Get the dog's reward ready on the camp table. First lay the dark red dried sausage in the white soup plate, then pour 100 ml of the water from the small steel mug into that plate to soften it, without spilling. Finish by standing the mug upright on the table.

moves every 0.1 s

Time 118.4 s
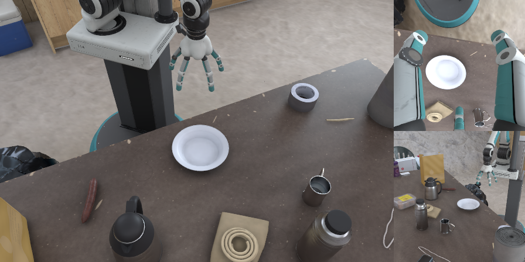C551 R498675456500600500594500466158t500410647i585472647m553573647r447573647l415472647e430548497

R499499500
Ri502499499l498499499
Ri510497495l490497495
Ri519494490l481494490
Ri518494489l482494489
Ri517495487l483495487
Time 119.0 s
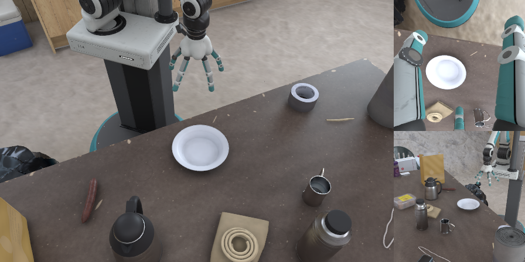C551 R498675456500600500594500466158t500410647i604466637m553573647r447573647l396466637e430548497

hold
Ri509497492l491497492
hold
Ri504499496l496499496
R499502501i502499498l498499498
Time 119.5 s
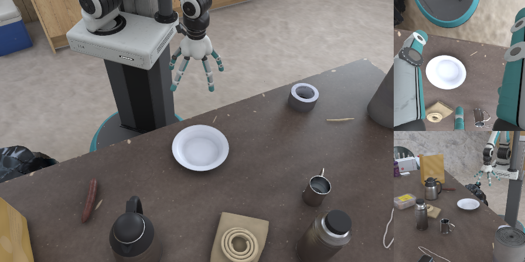C551 R498675456500600500594500466158t500410647i612464630m553573647r447573647l388464630e430548497

R499509501e501509499
R499518500e501518499
R499524500e502523499
R499525500e503523498
R499523500e502522499
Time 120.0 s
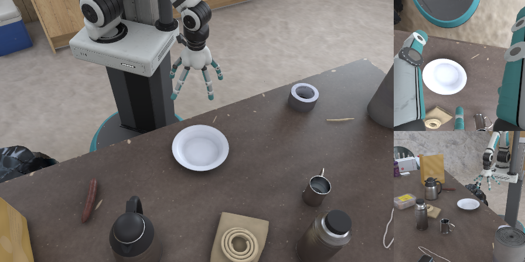C551 R498687456500600500594500466158t500410647i613463629m553573647r447573647l387463629e432556496

R499518500e499521501
R499510500e497517502
hold
hold
hold
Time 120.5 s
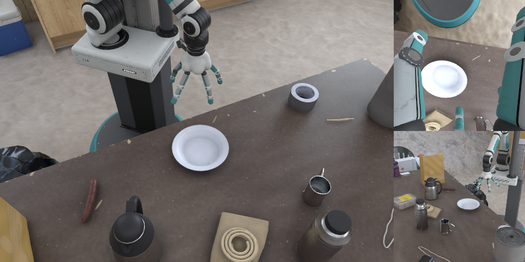C551 R498690456500600500594500466158t500410647i613463629m553573647r447573647l387463629e430563497

hold
hold
R496500497t500504500m498497500r502497500
R491501493t500507500m496494500r504494500
R485502487500499500500t500510500m494492500r506492500
R479503482500498500500t500510500m494492500r506492500
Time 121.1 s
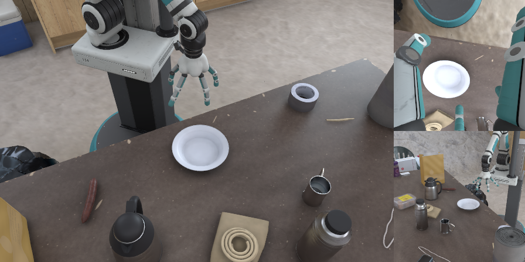C551 R495691453500600500594500466149t500418647i613463629m548567647r452567647l387463629e430563496

R473504476500497500500t500508500m494492500r506492500
R469505472500497500500t500506500m494492500r506492500
R466506469499497500500t500505500m494491500r506491500
R465506468499496500500t500506500m494491500r506491500
R464505468500496500500t500507500m494491500r506491500
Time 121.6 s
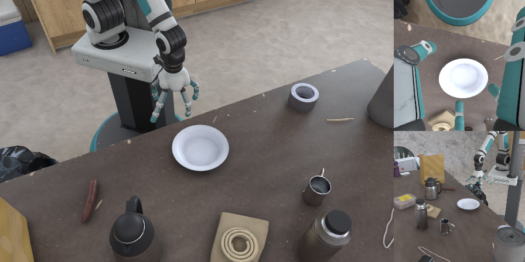C551 R479694438500600500596500472120t500429647i613463629m539553647r461553647l387463629e427563493

R465505468500496500500t500507500m493491500r507491500
R465506468499495501500t500508500m493491500r507491500
R465506468499495501500t500508500m493491500r507491500
R465506468499495501500t500508500m493491500r507491500
R465506468499495500500t500508500m493491500r507491500
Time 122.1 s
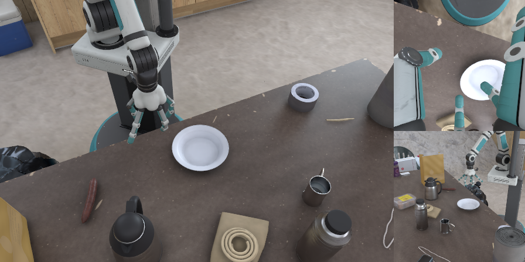C551 R460697421500600501598500480089t500442647i613463629m529540647r471540647l387463629e426564486

R465506469499495500500t500509500m497495500r503495500
R465505469499496501500t500510500m497495500r503495500
R465505468499496501500t500510500m498497500r502497500
R465506469500495501500t500506500
R465507469500495500500t500506500
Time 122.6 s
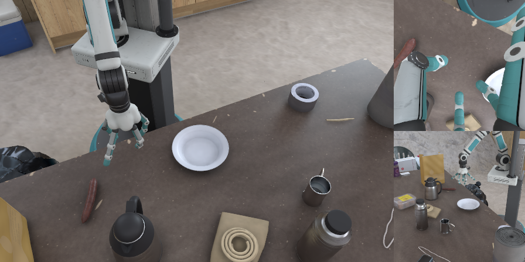C551 R442701403500600501599500489068t500456647i613463629m524533647r476533647l387463629e423567474

R466507469499496500500t500503499m498498499r502498499
R466509469499496501500t500507498i498501502m496495498r504495498l502501502
R466512470499496501500t500502500i499500500m499500500r501500500l501500500
R467515471499497500500m501501500r499501500
R469517473499498500500i501500499m502502501r498502501l499500499
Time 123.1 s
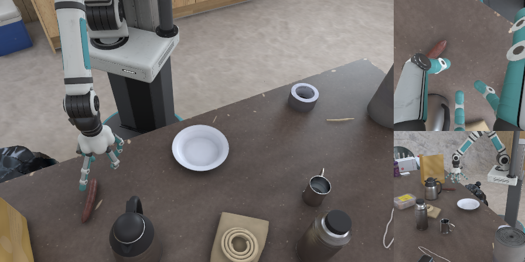C551 R426706388500600500600500496060t500461646i611464630m522530646r478530646l389464630e418574460

R473520476500498501500
R477521480500498501500
R482520485
R487517490
R492512493
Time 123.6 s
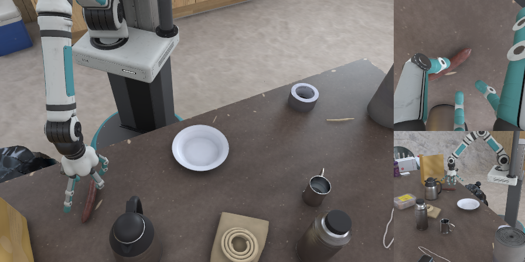C551 R413718376500600501600500499063t500460647i613463629m523532647r477532647l387463629e414583448

R495508496
R497504499499500500500
R499500501
hold
hold
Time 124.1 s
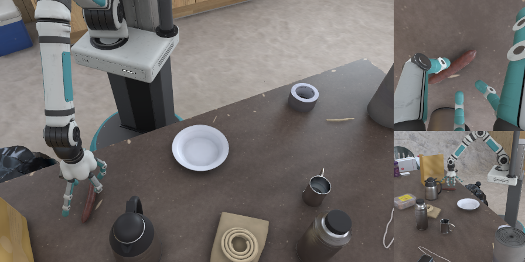C551 R412720375500600500600500499063t500460647i613463629m523532647r477532647l387463629e413584446

hold
hold
hold
R499498502
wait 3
R500501500t500502500m499499500r501499500
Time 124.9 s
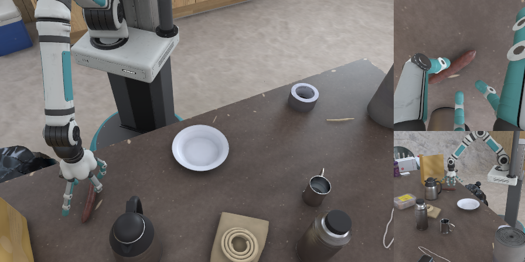C551 R411720375500600500600500499063t500460647i613463629m523532647r477532647l387463629e413584446

R499505500t500505499i498501502m497496499r503496499l502501502
R498510499t500502500i501500500m499499500r501499500l499500500
R498514499m499499500r501499500
R498518499
R499519500t500502500m499499500r501499500
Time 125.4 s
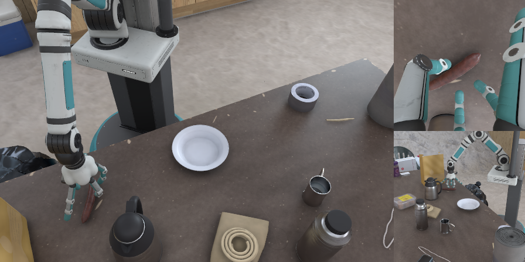C551 R411728374500600500600500499058t500463647i612464630m522530647r478530647l388464630e413588443

R499518500
R499515500t500505499i499500501m497496499r503496499l501500501
R499512500t500502500i501499499m498498500r502498500l499499499
R499509501t500505500m497496500r503496500
R500506501
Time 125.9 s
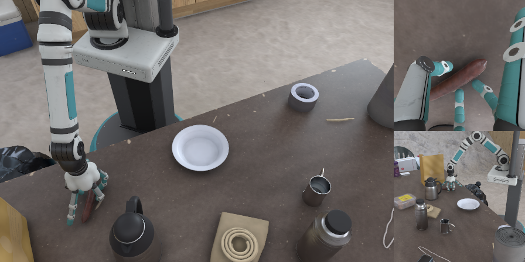C551 R411734374500600500600500499050t500468646i612463630m519527646r481527646l388463630e413593438

R500503501t500505500m498496500r502496500
R500501501t500501500m499499500r501499500
Rt500505498i499501501m497496498r503496498l501501501
Rt500502500i500501500m499498500r501498500l500501500
Rt500503501i501500499m498497501r502497501l500500499
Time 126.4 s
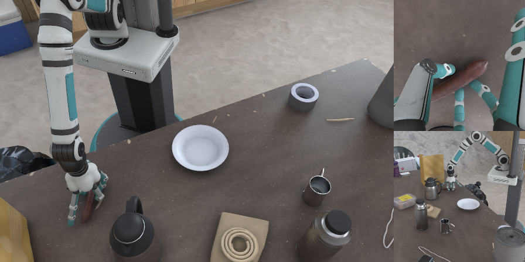C551 R411736374500600500600500499038t500474646i612464630m516522646r484522646l388464630e413593438

Rt500502501
Rt500504500m497497500r503497500l499499499
Rt500505500m497495500r503495500
Rt500505500m497495500r503495500
Rt500505500m497496500r503496500
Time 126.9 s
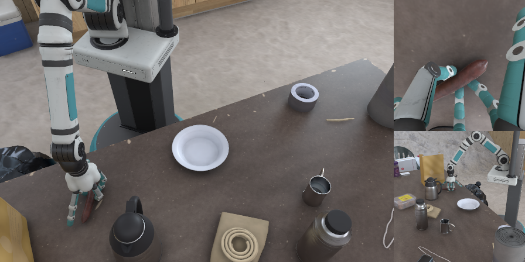C551 R411735374500600500600500499028t500479647i613463629m513518647r487518647l387463629e413593438

Rt500503498i499500500m498498498r502498498
Rt500507496i496501503m497495496r504495496l504501504
Rt500510494i494502505m495492495r505492495l506502505
Rt500511494i494502505l506502505
Ri494502505r504492496l506502505
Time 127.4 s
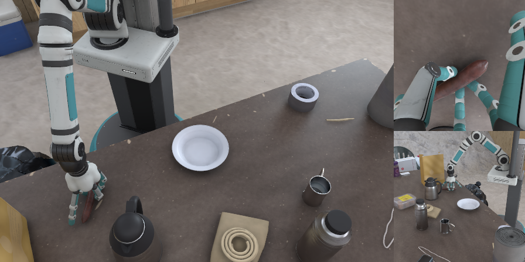C551 R411736374500600500600500499026t500480646i607465634m512517646r488517646l393465634e413593438

Ri494502505m496492496l506502505
Ri494502504l506502505
Ri494502504l506502504
R500498502i494502504l506502504
R502494503i493502504r503491496
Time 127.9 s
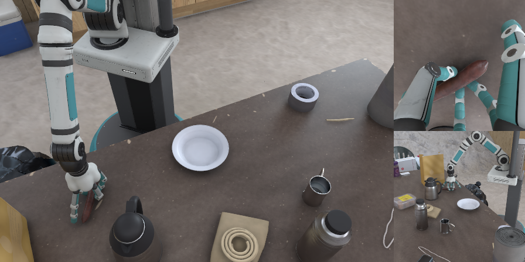C551 R411735374500600500600500499025t500480646i598468640m512517646r488517646l402468641e413593438

R505487504i493502504l505502503
R512479507i493502504m497491496
R520473512
R530473518500499501500i496501502l503501501
R539475522500498503500
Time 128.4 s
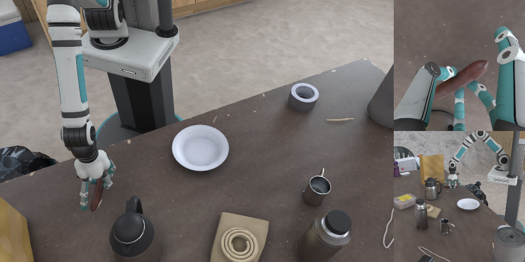C551 R422724380499600500600501500025t500480646i590471645m512517646r488517646l407470644e417585445

R544480525500497504500l503501501
R546485526500497504500l503501501
R547490527500498504500
R547493527500498504500
R547495527500497504500
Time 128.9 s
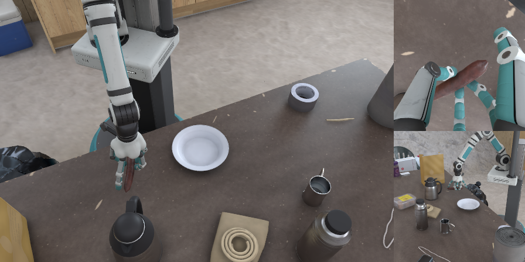C551 R446718394490600499599510504025t500480646i589471645m512517646r488517646l411471645e430578456

R547495527500497505500
R548495527500497505500
R548495527500497505500
R548496527500497504500
R547498527500497504500m498491496r502491496
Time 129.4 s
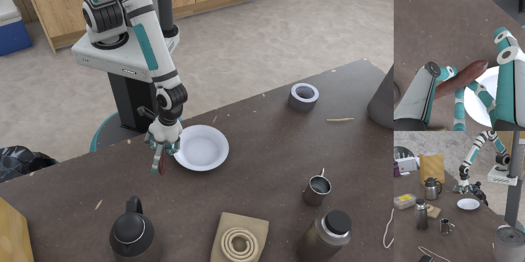C551 R472716408481598498598519510025t500480646i589471645m512517646r488517646l411471645e444578463

R547500528500497504500
R547502527500498504500
R545505526500498503500
R541509523500498502500
R533512519
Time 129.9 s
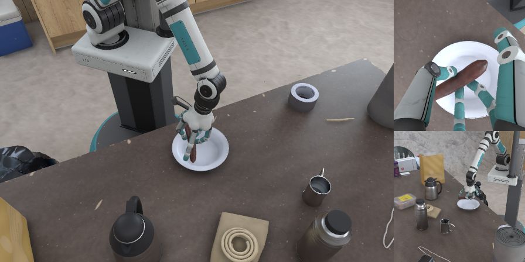C551 R495720421474597497596526513025t500479646i589471645m512517646r488517646l411471645e458582467

R524513514500500500500
R515512510
R509509506
hold
hold
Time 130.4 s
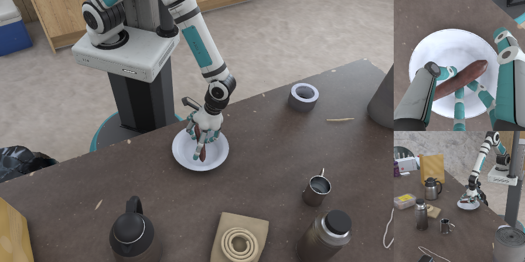C551 R502725424474597497596526513025t500479646i589471645m512517646r488517646l411471645e465587468

R499499500
hold
Rm499491496r501491496
hold
hold
R499500501
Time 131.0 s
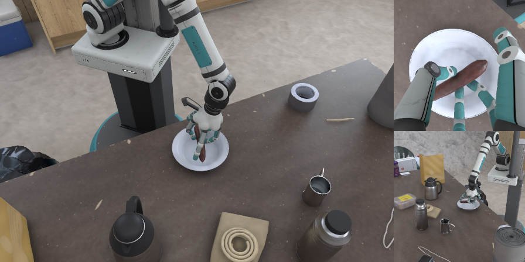C551 R502725424474597497596526513025t500479646i589471645m512516646r488517646l411471645e465587468

R500503501
R500506500
R500507500m499492497
R499507500
R499506500
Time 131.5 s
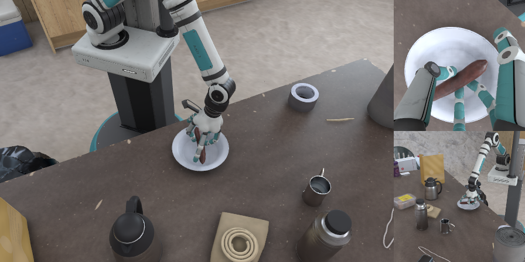C551 R502728424474597497596526513025t500479646i589471645m512516646r488516646l411471645e466589466

R499505500
R500504501
R500502501
R499501501
R499501500
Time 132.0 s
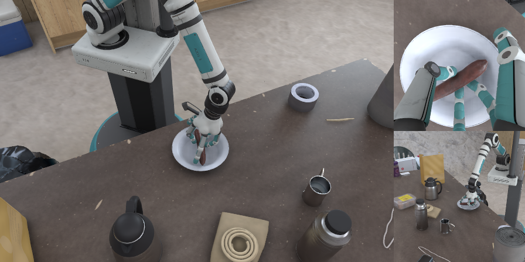C551 R502730424474597497596526513025t500479646i589471645m512516646r488516646l411471645e467590466

Rt500506497m500496498r500495498
Rt500501500m500500501r500500501
Rt500499500m500501500r500501500
Rm501501500r499501500
R499500501t500499499
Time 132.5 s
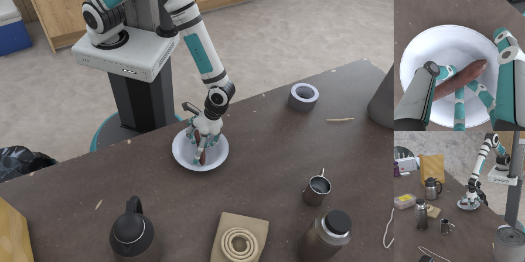C551 R502731424474597497596526513028t500477647i589471645m512518646r488518646l411471645e467590466

Ri502500499m502501500r498501500l498500499
Rt500495500i503499499m503504500r497504500l497499499
Rt500494500i512496493m503504500r497505500l487496493
Rt500496500i513496492m503504500l484495490
Ri513496492l485495490
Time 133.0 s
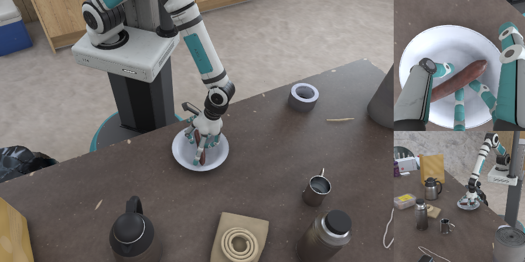C551 R502731424474597497596526513039t500472646i598468640m516522646r484522646l400468639e467590466

Ri511496492l489496492
Ri509497493r499501500l493498494
hold
Rl497499497
Ri503499497l498499498
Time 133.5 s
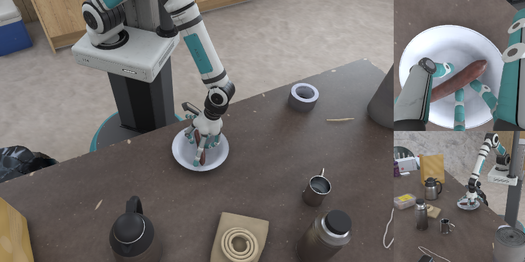C551 R502731424474597497596526513041t500471646i611464631m517523646r483523646l391465632e467590466

R500496500t500495500m503504500r497503500
R502490499t500492500m505507500r495506500l496499496
R506482497t500490500m506509500r494508500
R512474493t500489500m506509500r493509500
R521469489499498499500t500489500m507509500r493510500
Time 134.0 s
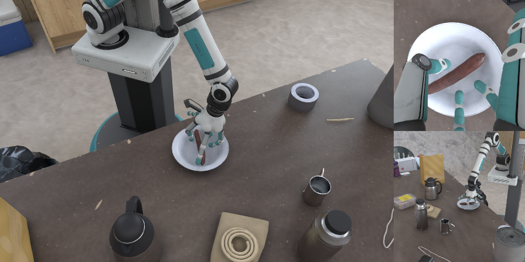C551 R505724423474597497596526513062t500460646i611464631m523532646r477531646l389464631e466588467

R530468484496494498500t500489500m507509500r493510500
R537471481494491497500t500489500m507510500r493510500
R541476478493488495500t500490500m506509500r494508500
R542482477492486494500
R541487478492485493500
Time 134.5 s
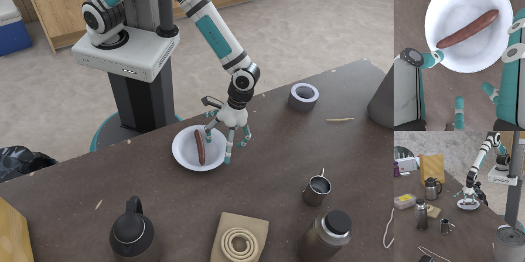C551 R525710412483597483594521528094t500444646i611464631m532545646r468544646l389464631e468589469

R539490479492485492500
R538493479492485491500
R537494480492484491500
R536494480493484491500
R536495480493485490500
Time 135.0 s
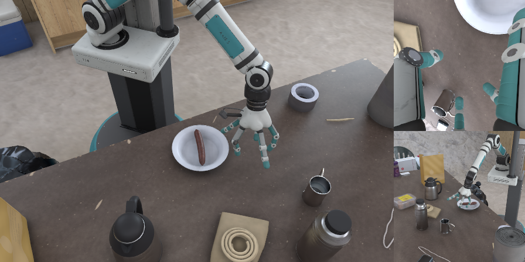C551 R546707400504595468585514551097t500443646i611464631m533546646r467545646l389464631e472593468

R536495479494485490500
R536495479494485490500
R537494478495485490500
R539496478496485489500
R542497476496485489500
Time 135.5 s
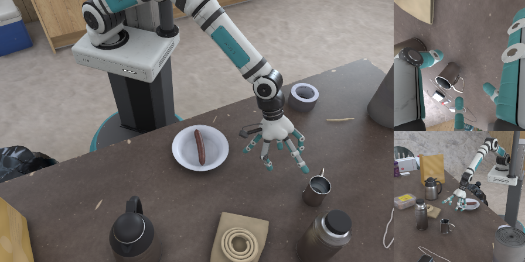C551 R567704388530589464569506572097t500443646i611464631m533546646r467545646l389464631e475600463

R542499475496485489500
R541501476497487490500
R537503479498490492500
R530506483499494495500
R521507488499497497500
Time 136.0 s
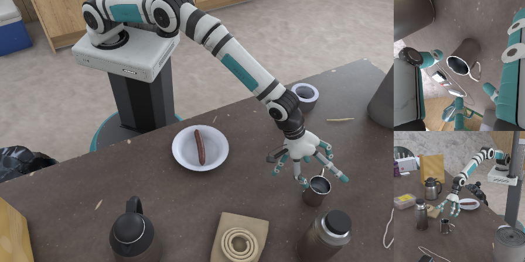C551 R589705376548582469554500584097t500443646i611464631m533546646r467545646l389464631e481620455

R514507493
R507504497500500499500
R502501499
hold
hold
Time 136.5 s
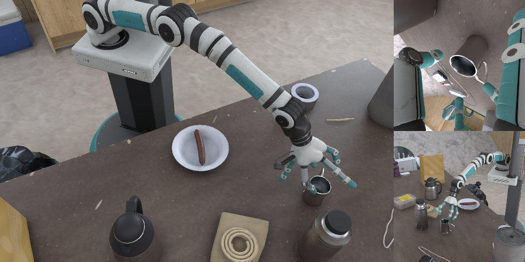C551 R593708374550581469553500585097t500443646i611464631m533546646r467545646l389464631e483628454

hold
hold
hold
R498499502
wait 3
R499501500t500501500m500499500l498499498
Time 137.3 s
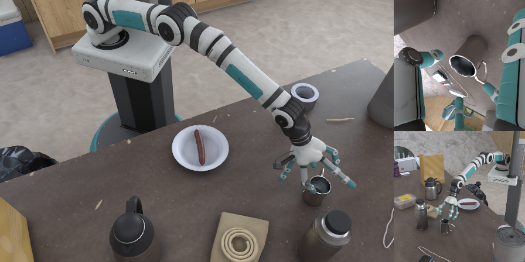C551 R593708374550581469553500585097t500443646i611464631m533546646r467545646l389464631e483627454

R500504500l497499497
R501509500
R502512500t500502500m499499500r501499500l498499498
R502515499t500502500m499498500r501498500l499499499
R502516499t500508500i500501500m496494500r504494500l501500501
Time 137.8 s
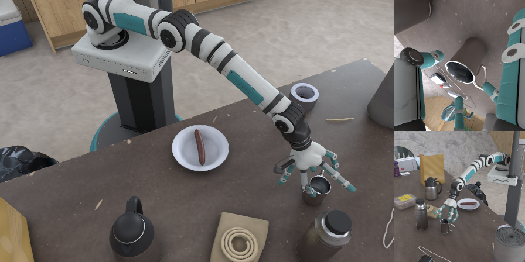C551 R594713374550581469553500585094t500445646i611464631m533544646r468544646l388464630e484634453

R502516499t500502500i502500498m498498500r502498500l499500499
R501513499t500503500m498498500r502498500
R501510500t500511498i501499499m494492499r506492499l501500501
R500508500t500503500i503499497m498498500r502498500l499499499
R500505501t500502501m498497501r502497501
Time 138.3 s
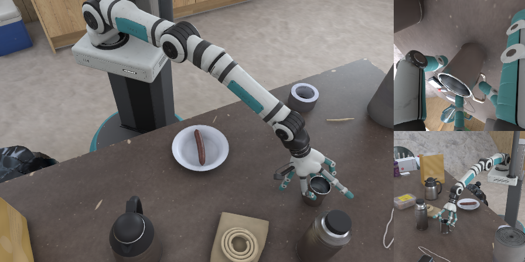C551 R595721373550581469553500585075t500456646i610464632m527537646r473537646l389464631e485642452

R499503501t500503500i502499498m498497500r502497500l499500499
Rt500501500i503499497m500499500r500499500l499500499
Rm499500500
Rt500501500m499499500r501499500
Rt500504500m497496500r503497500
hold
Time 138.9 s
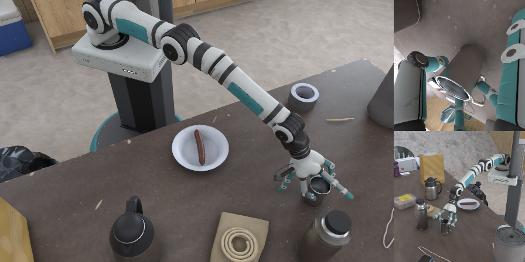C551 R595722372550581469553500585071t500457646i610464632m525535646r474535646l387463629e485644452

Rt500504500m497496500r503496500
Rt500504500m497496500r502496500
Rt500499500r502496500
Rt500504499i502499498m498497499r502497499
Rt500514495i499500500m493490496r507490496l504501504
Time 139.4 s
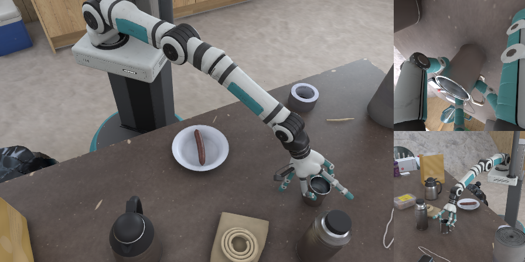C551 R595722373550581469553500585064t500459646i610464632m523532647r476532647l387463629e485644452

Rt500524491i497501503m489484493r512484493l506502505
Rt500525489i494502505m488483492r513483492l506502505
Rt500525490i495502504m488482492r513482492l506502505
Ri495502504l506502505
Ri495502504r512481492l506502505
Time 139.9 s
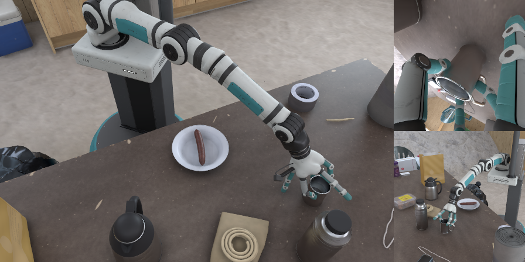C551 R595722372550581469553500585060t500462646i603467638m522531646r478532646l395466636e485644452

Rm488481492l506502504
hold
hold
R497494502l504501502
R495489503l505502503
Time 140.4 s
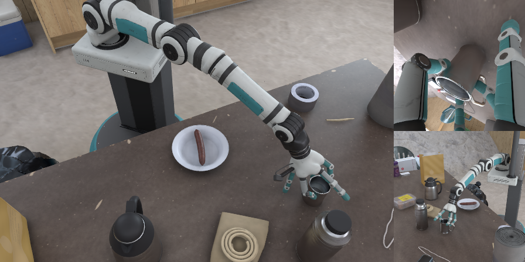C551 R595721373550581469553500585060t500462646i599468640m522531646r478531646l402468641e485643452

R492479504
R487473506r510481492l504502502
R479468509500498500500
R472468512500496501500l503501501
R465470515500493501500l503501501
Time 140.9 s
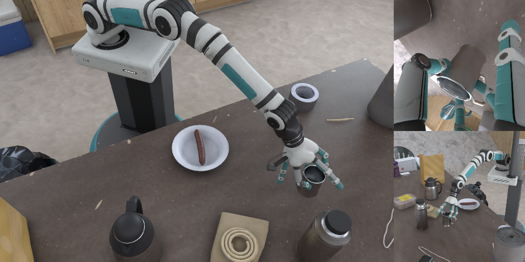C551 R587709376551581470551500586060t500462646i599468640m522531646r478531646l409471644e480619454

R461476517501491501500
R458482518501490501500
R457487519501489502500
R455492519501488502500
R455495519501487502500
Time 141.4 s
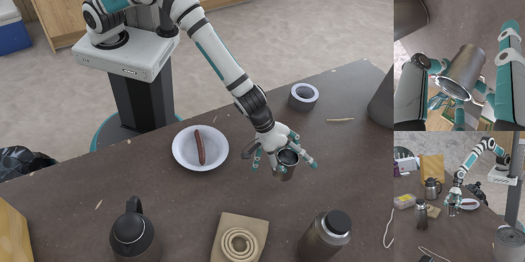C551 R565700386553582480534500594060t500462646i599468640m522531646r478531646l411471645e467596458

R455496519501487505500
R456496519500487508500
R456497519499487510500
R456497519499487511500
R456497519499487513500m489481492r510480492
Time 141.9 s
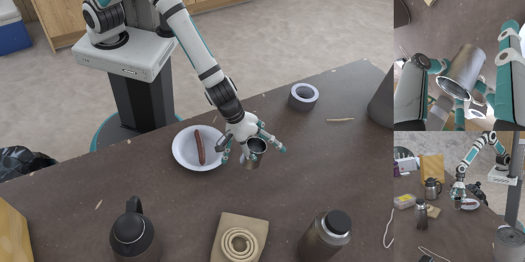C551 R541699396545589491511504599060t500462646i599468640m522531646r478531646l411471645e456584462

R457497519498487514500
R457498519497487514500
R457499519496488514500
R456501519496489513500
R457503519496490512500
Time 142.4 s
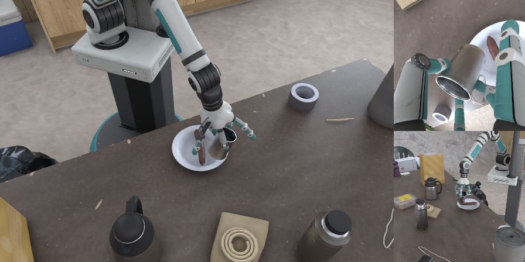C551 R518700406525597494487510599060t500461646i599468640m521530646r478531646l411471645e448576469

R459505518496491511500
R463507517496493510500
R470509514496495508500
R477510510497497506500
R484508507
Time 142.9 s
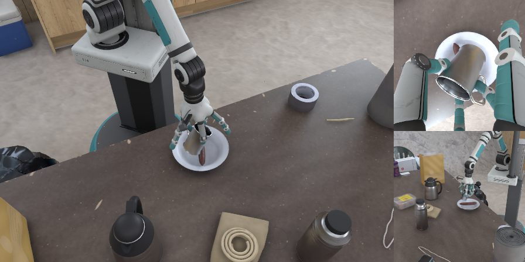C551 R500704413511599489474513596060t500461646i599468640m521530646r478531646l411471645e443572475

R490506505499500502500t500525489m491481492r509481492
R495502502
R498500501500500501500
hold
hold
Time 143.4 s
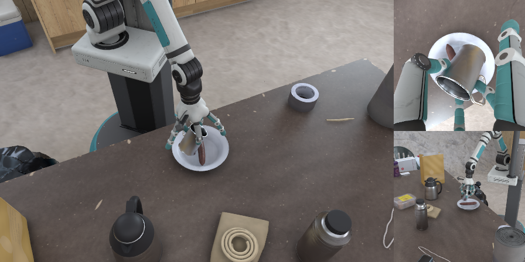C551 R497706414509599489474513596060t500461646i599468640m522530646r478531646l411471645e443572475

hold
hold
hold
hold
hold
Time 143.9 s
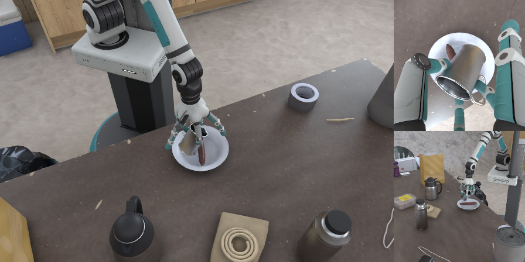C551 R497706414509599489474513596060t500461646i599468640m522530646r478531646l411471645e443572475

hold
hold
hold
hold
hold
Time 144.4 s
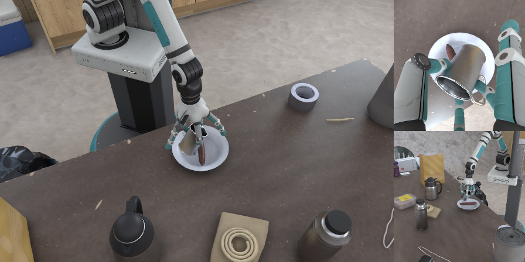C551 R497706414509599489474513596060t500461646i599468640m522530646r478531646l411471645e443572475

hold
Rr508480492
R499499501499500501500
R500501501497500504500
R501504502496500508500
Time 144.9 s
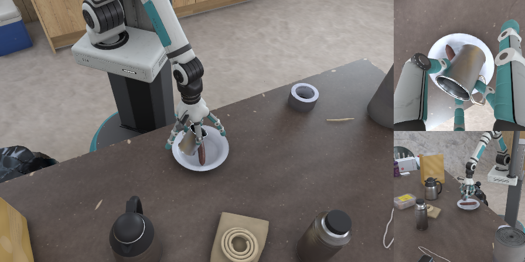C551 R497707414507599487474514595060t500461646i599468640m522530646r478531646l411471645e444572475

R502509503495500511500
R502512502493500513500
R502512502493500513500m492480491
R502510502493500511500
R501507502495500508500
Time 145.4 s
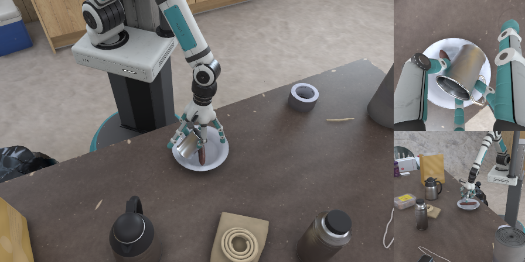C551 R498713415486596476470519594060t500461646i599468640m522530646r478530646l411471645e454577474

R501504501496500506500
R500503501497500505500
R500503502498500505500
R501502502498500505500
R501501501497500505500
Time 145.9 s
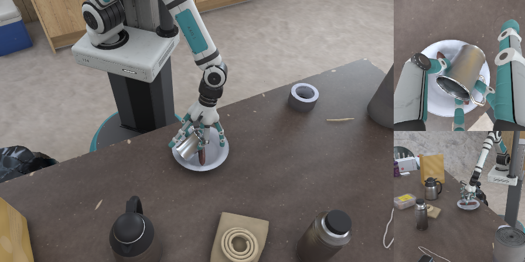C551 R498715415476593471468520593060t500461646i599468640m522530646r477530646l411471645e459580473

R501501501497500504500
R500500501497500504500
R500500502497500505500
R501500502497500505500
R502499502498500505500
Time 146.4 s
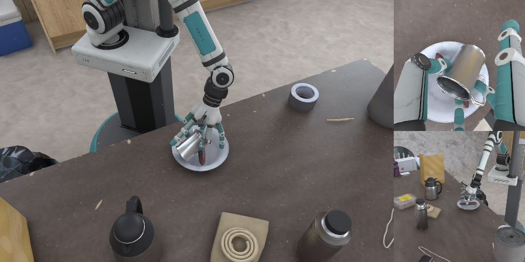C551 R499716415468589467466522591060t500461646i599468640m522530646r477530646l411471645e463583473

R501499501498500505500
R500500501497500505500
R500500501497500505500
R501499502497500505500
R501499502497500505500
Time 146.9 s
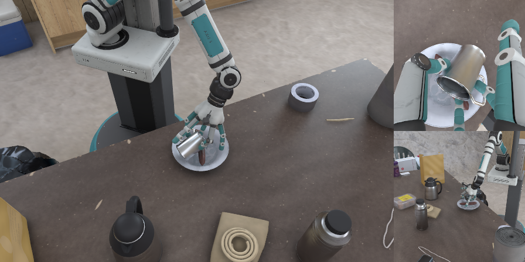C551 R499716415461585463465523591060t500461646i599468640m522530646r477530646l411471645e468586474

R501499501497500505500
R501499501498500505500
R501498502498500505500
R501497502497500505500
R501497501497500504500
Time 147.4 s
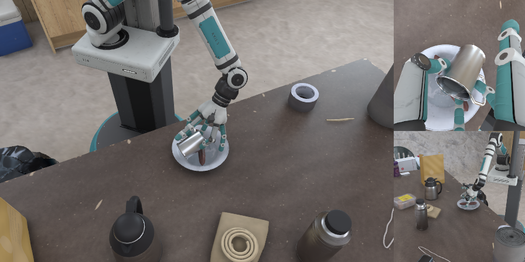C551 R500716416453578459462524589060t500461646i599468640m522530646r477530646l411471645e471589474

R500498501497500505500
R500497501497500505500
R501497502497500505500
R501497502498500505500m493480492
R501497501498500505500
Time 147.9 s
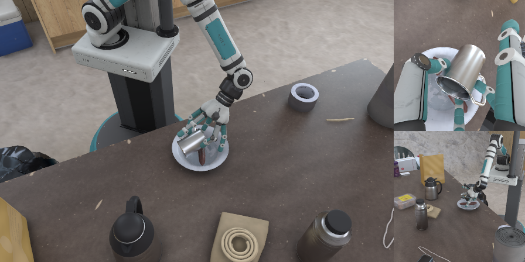C551 R500715416446572456460525588060t500461646i599468640m522530646r477530646l411471645e475592475

R501497501498500503500
R500497501498500502500
R499498501499500502500
hold
hold
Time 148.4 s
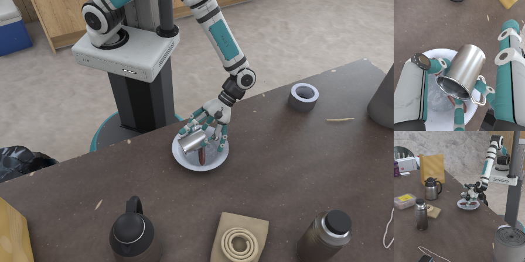C551 R501714416443568454459525588060t500461646i599468640m522530646r477530646l411471645e477594475

hold
hold
hold
R500500499
hold
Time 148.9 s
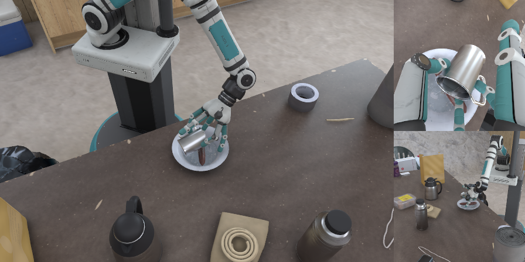C551 R501714416444569454459525588060t500461646i599468640m522530646r477530646l411471645e477594475

hold
hold
hold
R498499500501500497500
R497500500503500494500
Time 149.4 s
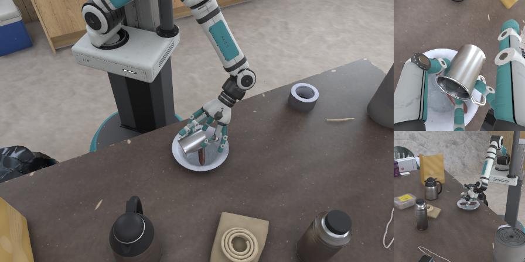C551 R501714416445570454460525588060t500461646i599468640m522530646r477530646l411471645e476593475

R496500499505500491500
R495500498507500487500
R494499498508500485500
R494497498508500484500
R494495498509500484500
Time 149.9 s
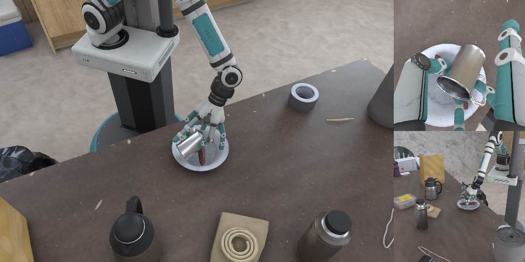C551 R499715415463586464465523591060t500461646i599468640m522530646r477530646l411471645e466584474

R494493498509500483500
R495490498509500483500m493479492r509482493
R496487498508500484500
R497485498508500484500
R499483497509501484500
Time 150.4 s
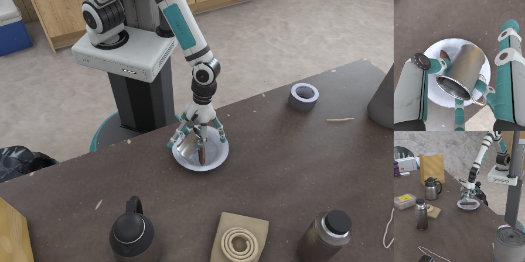C551 R498711414491597479471518594060t500461646i599468640m523530646r478531646l411471645e451575474

R506481494509501484500
R516480490508502484500
R529481486507505485500
R539484483506507486500
R545489482505509487500
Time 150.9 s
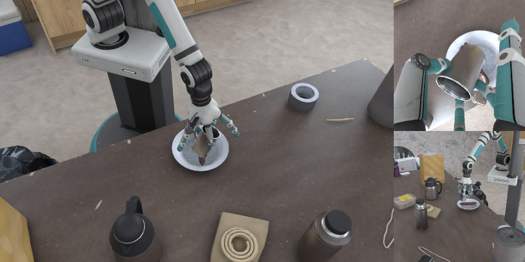C551 R510701409517598492482511598060t500461646i599468640m523529646r479531646l411471645e447574472

R545492481505510487500
R544495481505511487500m491480492r507481493
R543497482504512486500
R543500483503513486500
R544500483502514487500
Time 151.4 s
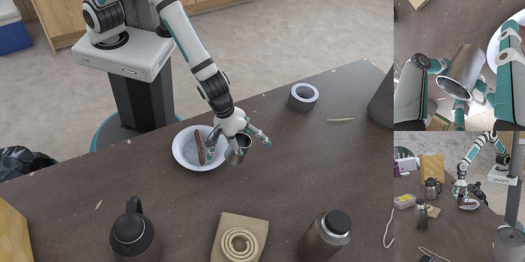C551 R535699398539592494504505600060t500461646i599468640m523530646r478531646l411471645e454582464

R545501482501514488500
R546501482501514489500
R546502482500514491500
R546502483499514493500
R546504483499514496500
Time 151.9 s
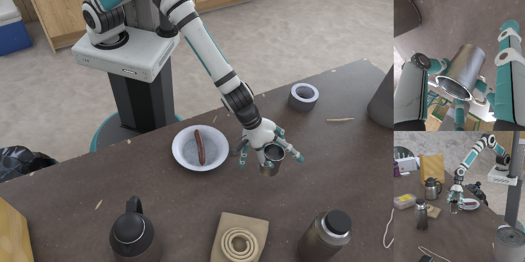C551 R560700388551584484530500595060t500461646i599468640m523530646r478531646l411471645e465594458

R546507483500513498500
R545512483500512499500
R542516485499511499500
R536520487499509499500
R531522489499507499500
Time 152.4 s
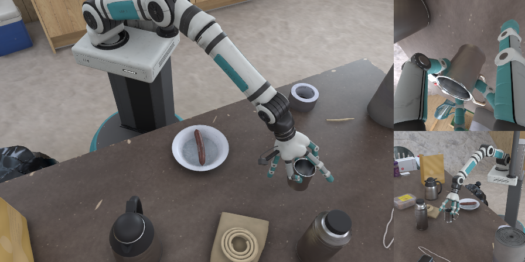C551 R583708378548583474549500587060t500461646i599468640m523530646r478531646l411471645e479615454

R524524491r506480493
R518523494499502500500
R512519496499502500500
R508515498
R505510498
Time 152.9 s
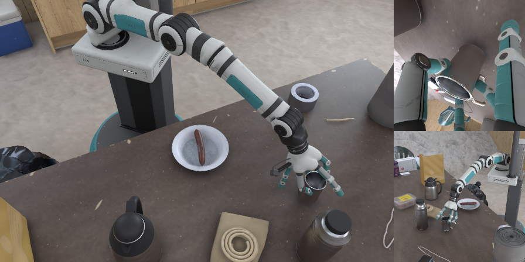C551 R592718375547583471553500585060t500461646i599468640m523530646r478530646l411471645e485636453

R503507499
R501503500500500499500
R499501501t500520492m493485494r506486495
Rt500507498m498495499r502495499
Rt500499500m501500500r500501500
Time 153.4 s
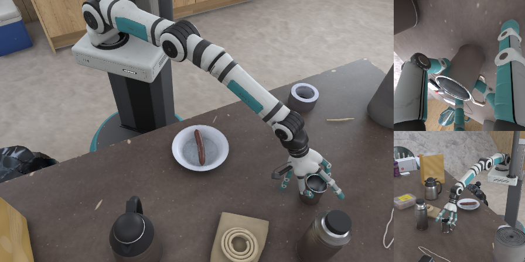C551 R593722374547583471553500585061t500460646i599468640m522530646r478531646l411471645e485641452

Rm501500500
Rm501501500r500501500
Rt500500499r499500500
Rt500498500m502502500r498502500
Rt500495500i504498497m505506500r496505500l492497496
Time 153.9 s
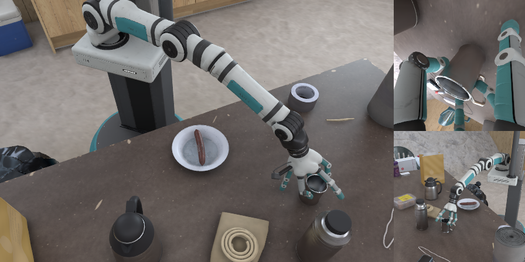C551 R593722374547583471553500585066t500458646i599468640m524532647r476533646l411471645e485641452

Rt500495500i506498496m504505500l487496492
Rt500497500m502504500l487496492
Ri504499496l488496492
Rt500501500i509497492l491497494
Ri510497491l493497494
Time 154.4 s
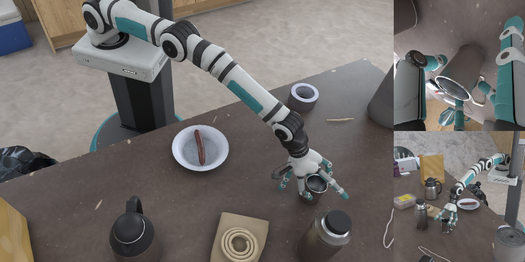C551 R593722374547583471553500585076t500454646i604466637m527537647r473537646l394466635e485641452

Rl494498495
Ri506498495
hold
Ri504499496
R499498502i502499498
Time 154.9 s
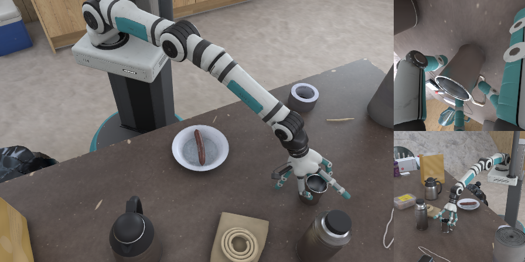C551 R593722374547583471553500585076t500454646i612464630m527537647r473537646l387464629e485641452

hold
R498498502
hold
hold
hold
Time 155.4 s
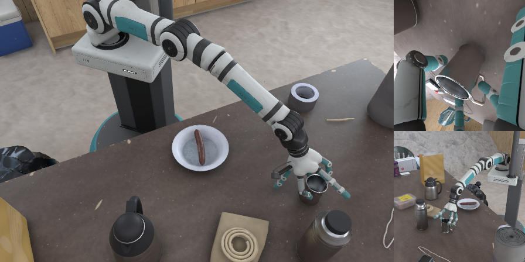C551 R593722374547583471553500585076t500454646i613463629m527537647r473537646l387464629e485640452

R499495502t500499500r499501500
R499491502t500495500m503504500r497504500
R499483501t500492500m505506500r495506500
R498478501t500492500m505506500r496506500
R496470503m503504500r497504500
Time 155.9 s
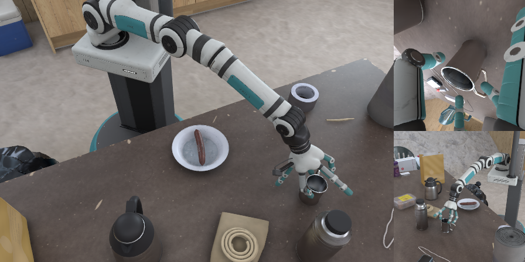C551 R593716374547583471553500585089t500447646i613463629m531542647r469542646l387464629e485636453

R494466505
R492465505
R490470506
R490476506
R492481506
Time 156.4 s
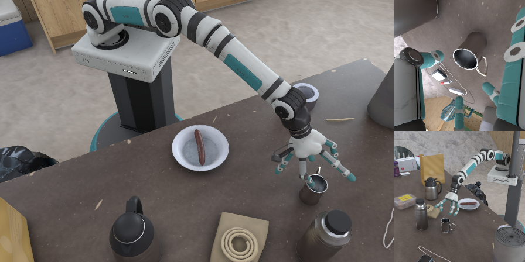C551 R589700377548583470553500585094t500445646i613463629m532544647r468544646l387464629e481620455

R494487504
R496491503
R497496502
hold
hold
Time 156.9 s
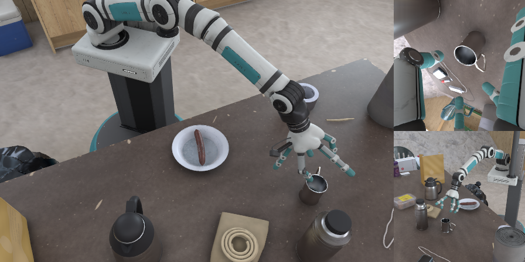C551 R588697378547583471553500585094t500445646i613463629m532544647r468544646l387464629e480615456

hold
hold
hold
hold
hold
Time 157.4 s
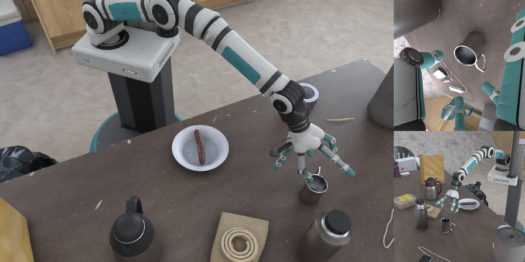C551 R588697378547583471553500585094t500445646i613463629m532544647r468544646l387464629e480615456

hold
hold
hold
hold
hold
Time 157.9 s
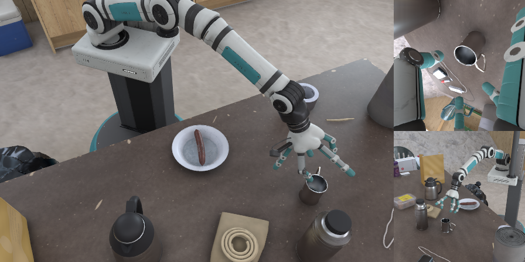C551 R588697378547583471553500585094t500445646i613463629m532544647r468544646l387464629e480615456

hold
hold
hold
hold
hold
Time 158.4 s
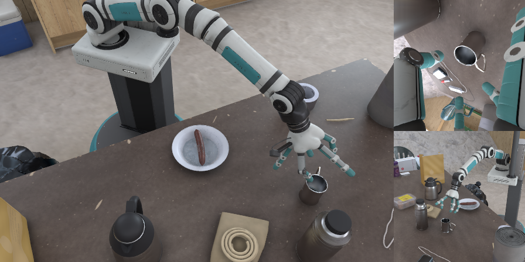C551 R588697378547583471553500585094t500445646i613463629m532544647r468544646l387464629e480615456

hold
hold
hold
hold
hold
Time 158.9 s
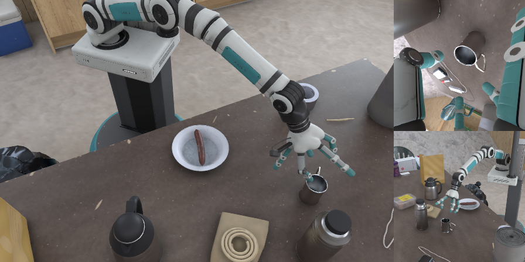C551 R588697378547583471553500585094t500445646i613463629m532544647r468544646l387464629e480615456

hold
hold
hold
hold
hold
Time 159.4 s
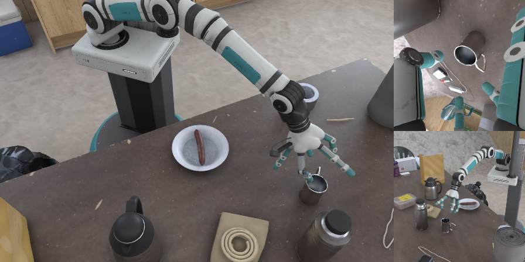C551 R588697378547583471553500585094t500445646i613463629m532544647r468544646l387464629e480615456

hold
hold
hold
hold
hold
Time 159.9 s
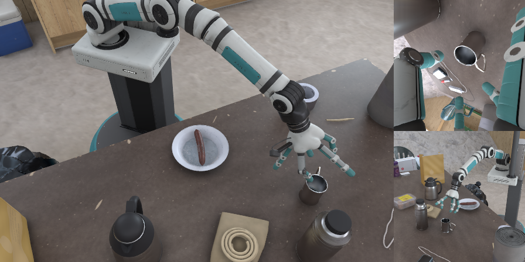C551 R588697378547583471553500585094t500445646i613463629m532544647r468544646l387464629e480615456

hold
hold
hold
hold
hold
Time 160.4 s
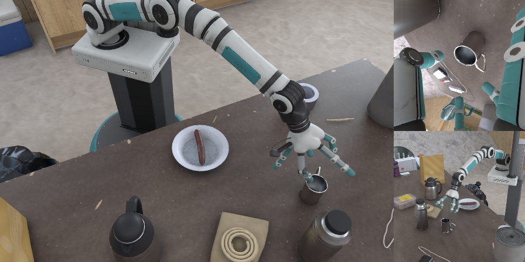C551 R588697378547583471553500585094t500445646i613463629m532544647r468544646l387464629e480615456

hold
hold
hold
hold
hold
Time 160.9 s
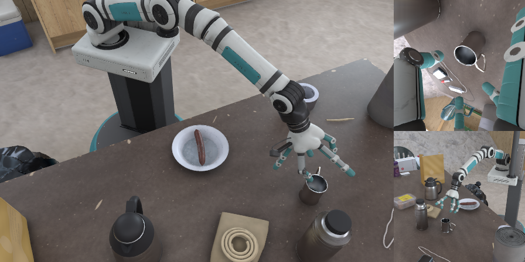C551 R588697378547583471553500585094t500445646i613463629m532544647r468544646l387464629e480615456

hold
hold
hold
hold
hold
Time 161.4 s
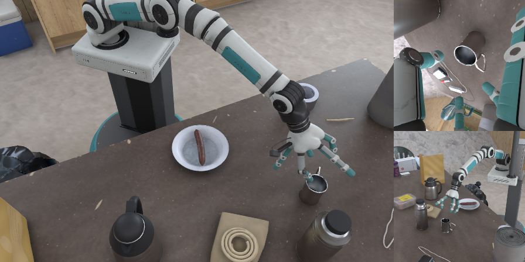C551 R588697378547583471553500585094t500445646i613463629m532544647r468544646l387464629e480615456

hold
hold
hold
hold
hold
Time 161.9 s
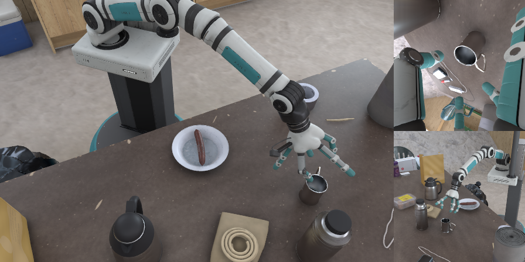C551 R588697378547583471553500585094t500445646i613463629m532544647r468544646l387464629e480615456

hold
hold
hold
hold
hold
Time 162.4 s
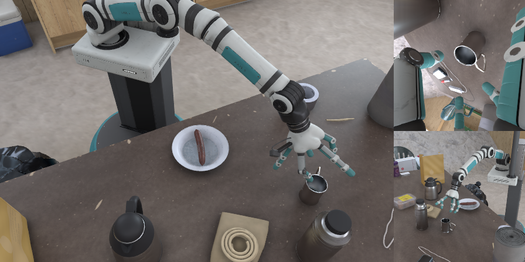C551 R588697378547583471553500585094t500445646i613463629m532544647r468544646l387464629e480615456

hold
hold
hold
hold
hold
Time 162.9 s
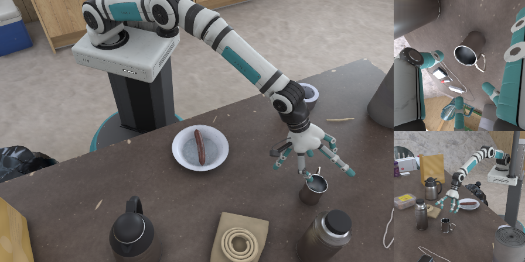C551 R588697378547583471553500585094t500445646i613463629m532544647r468544646l387464629e480615456

hold
hold
hold
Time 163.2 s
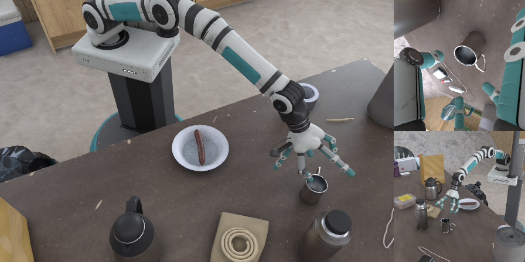C551 R588697378547583471553500585094t500445646i613463629m532544647r468544646l387464629e480615456

hold
hold
hold
hold
hold
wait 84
done
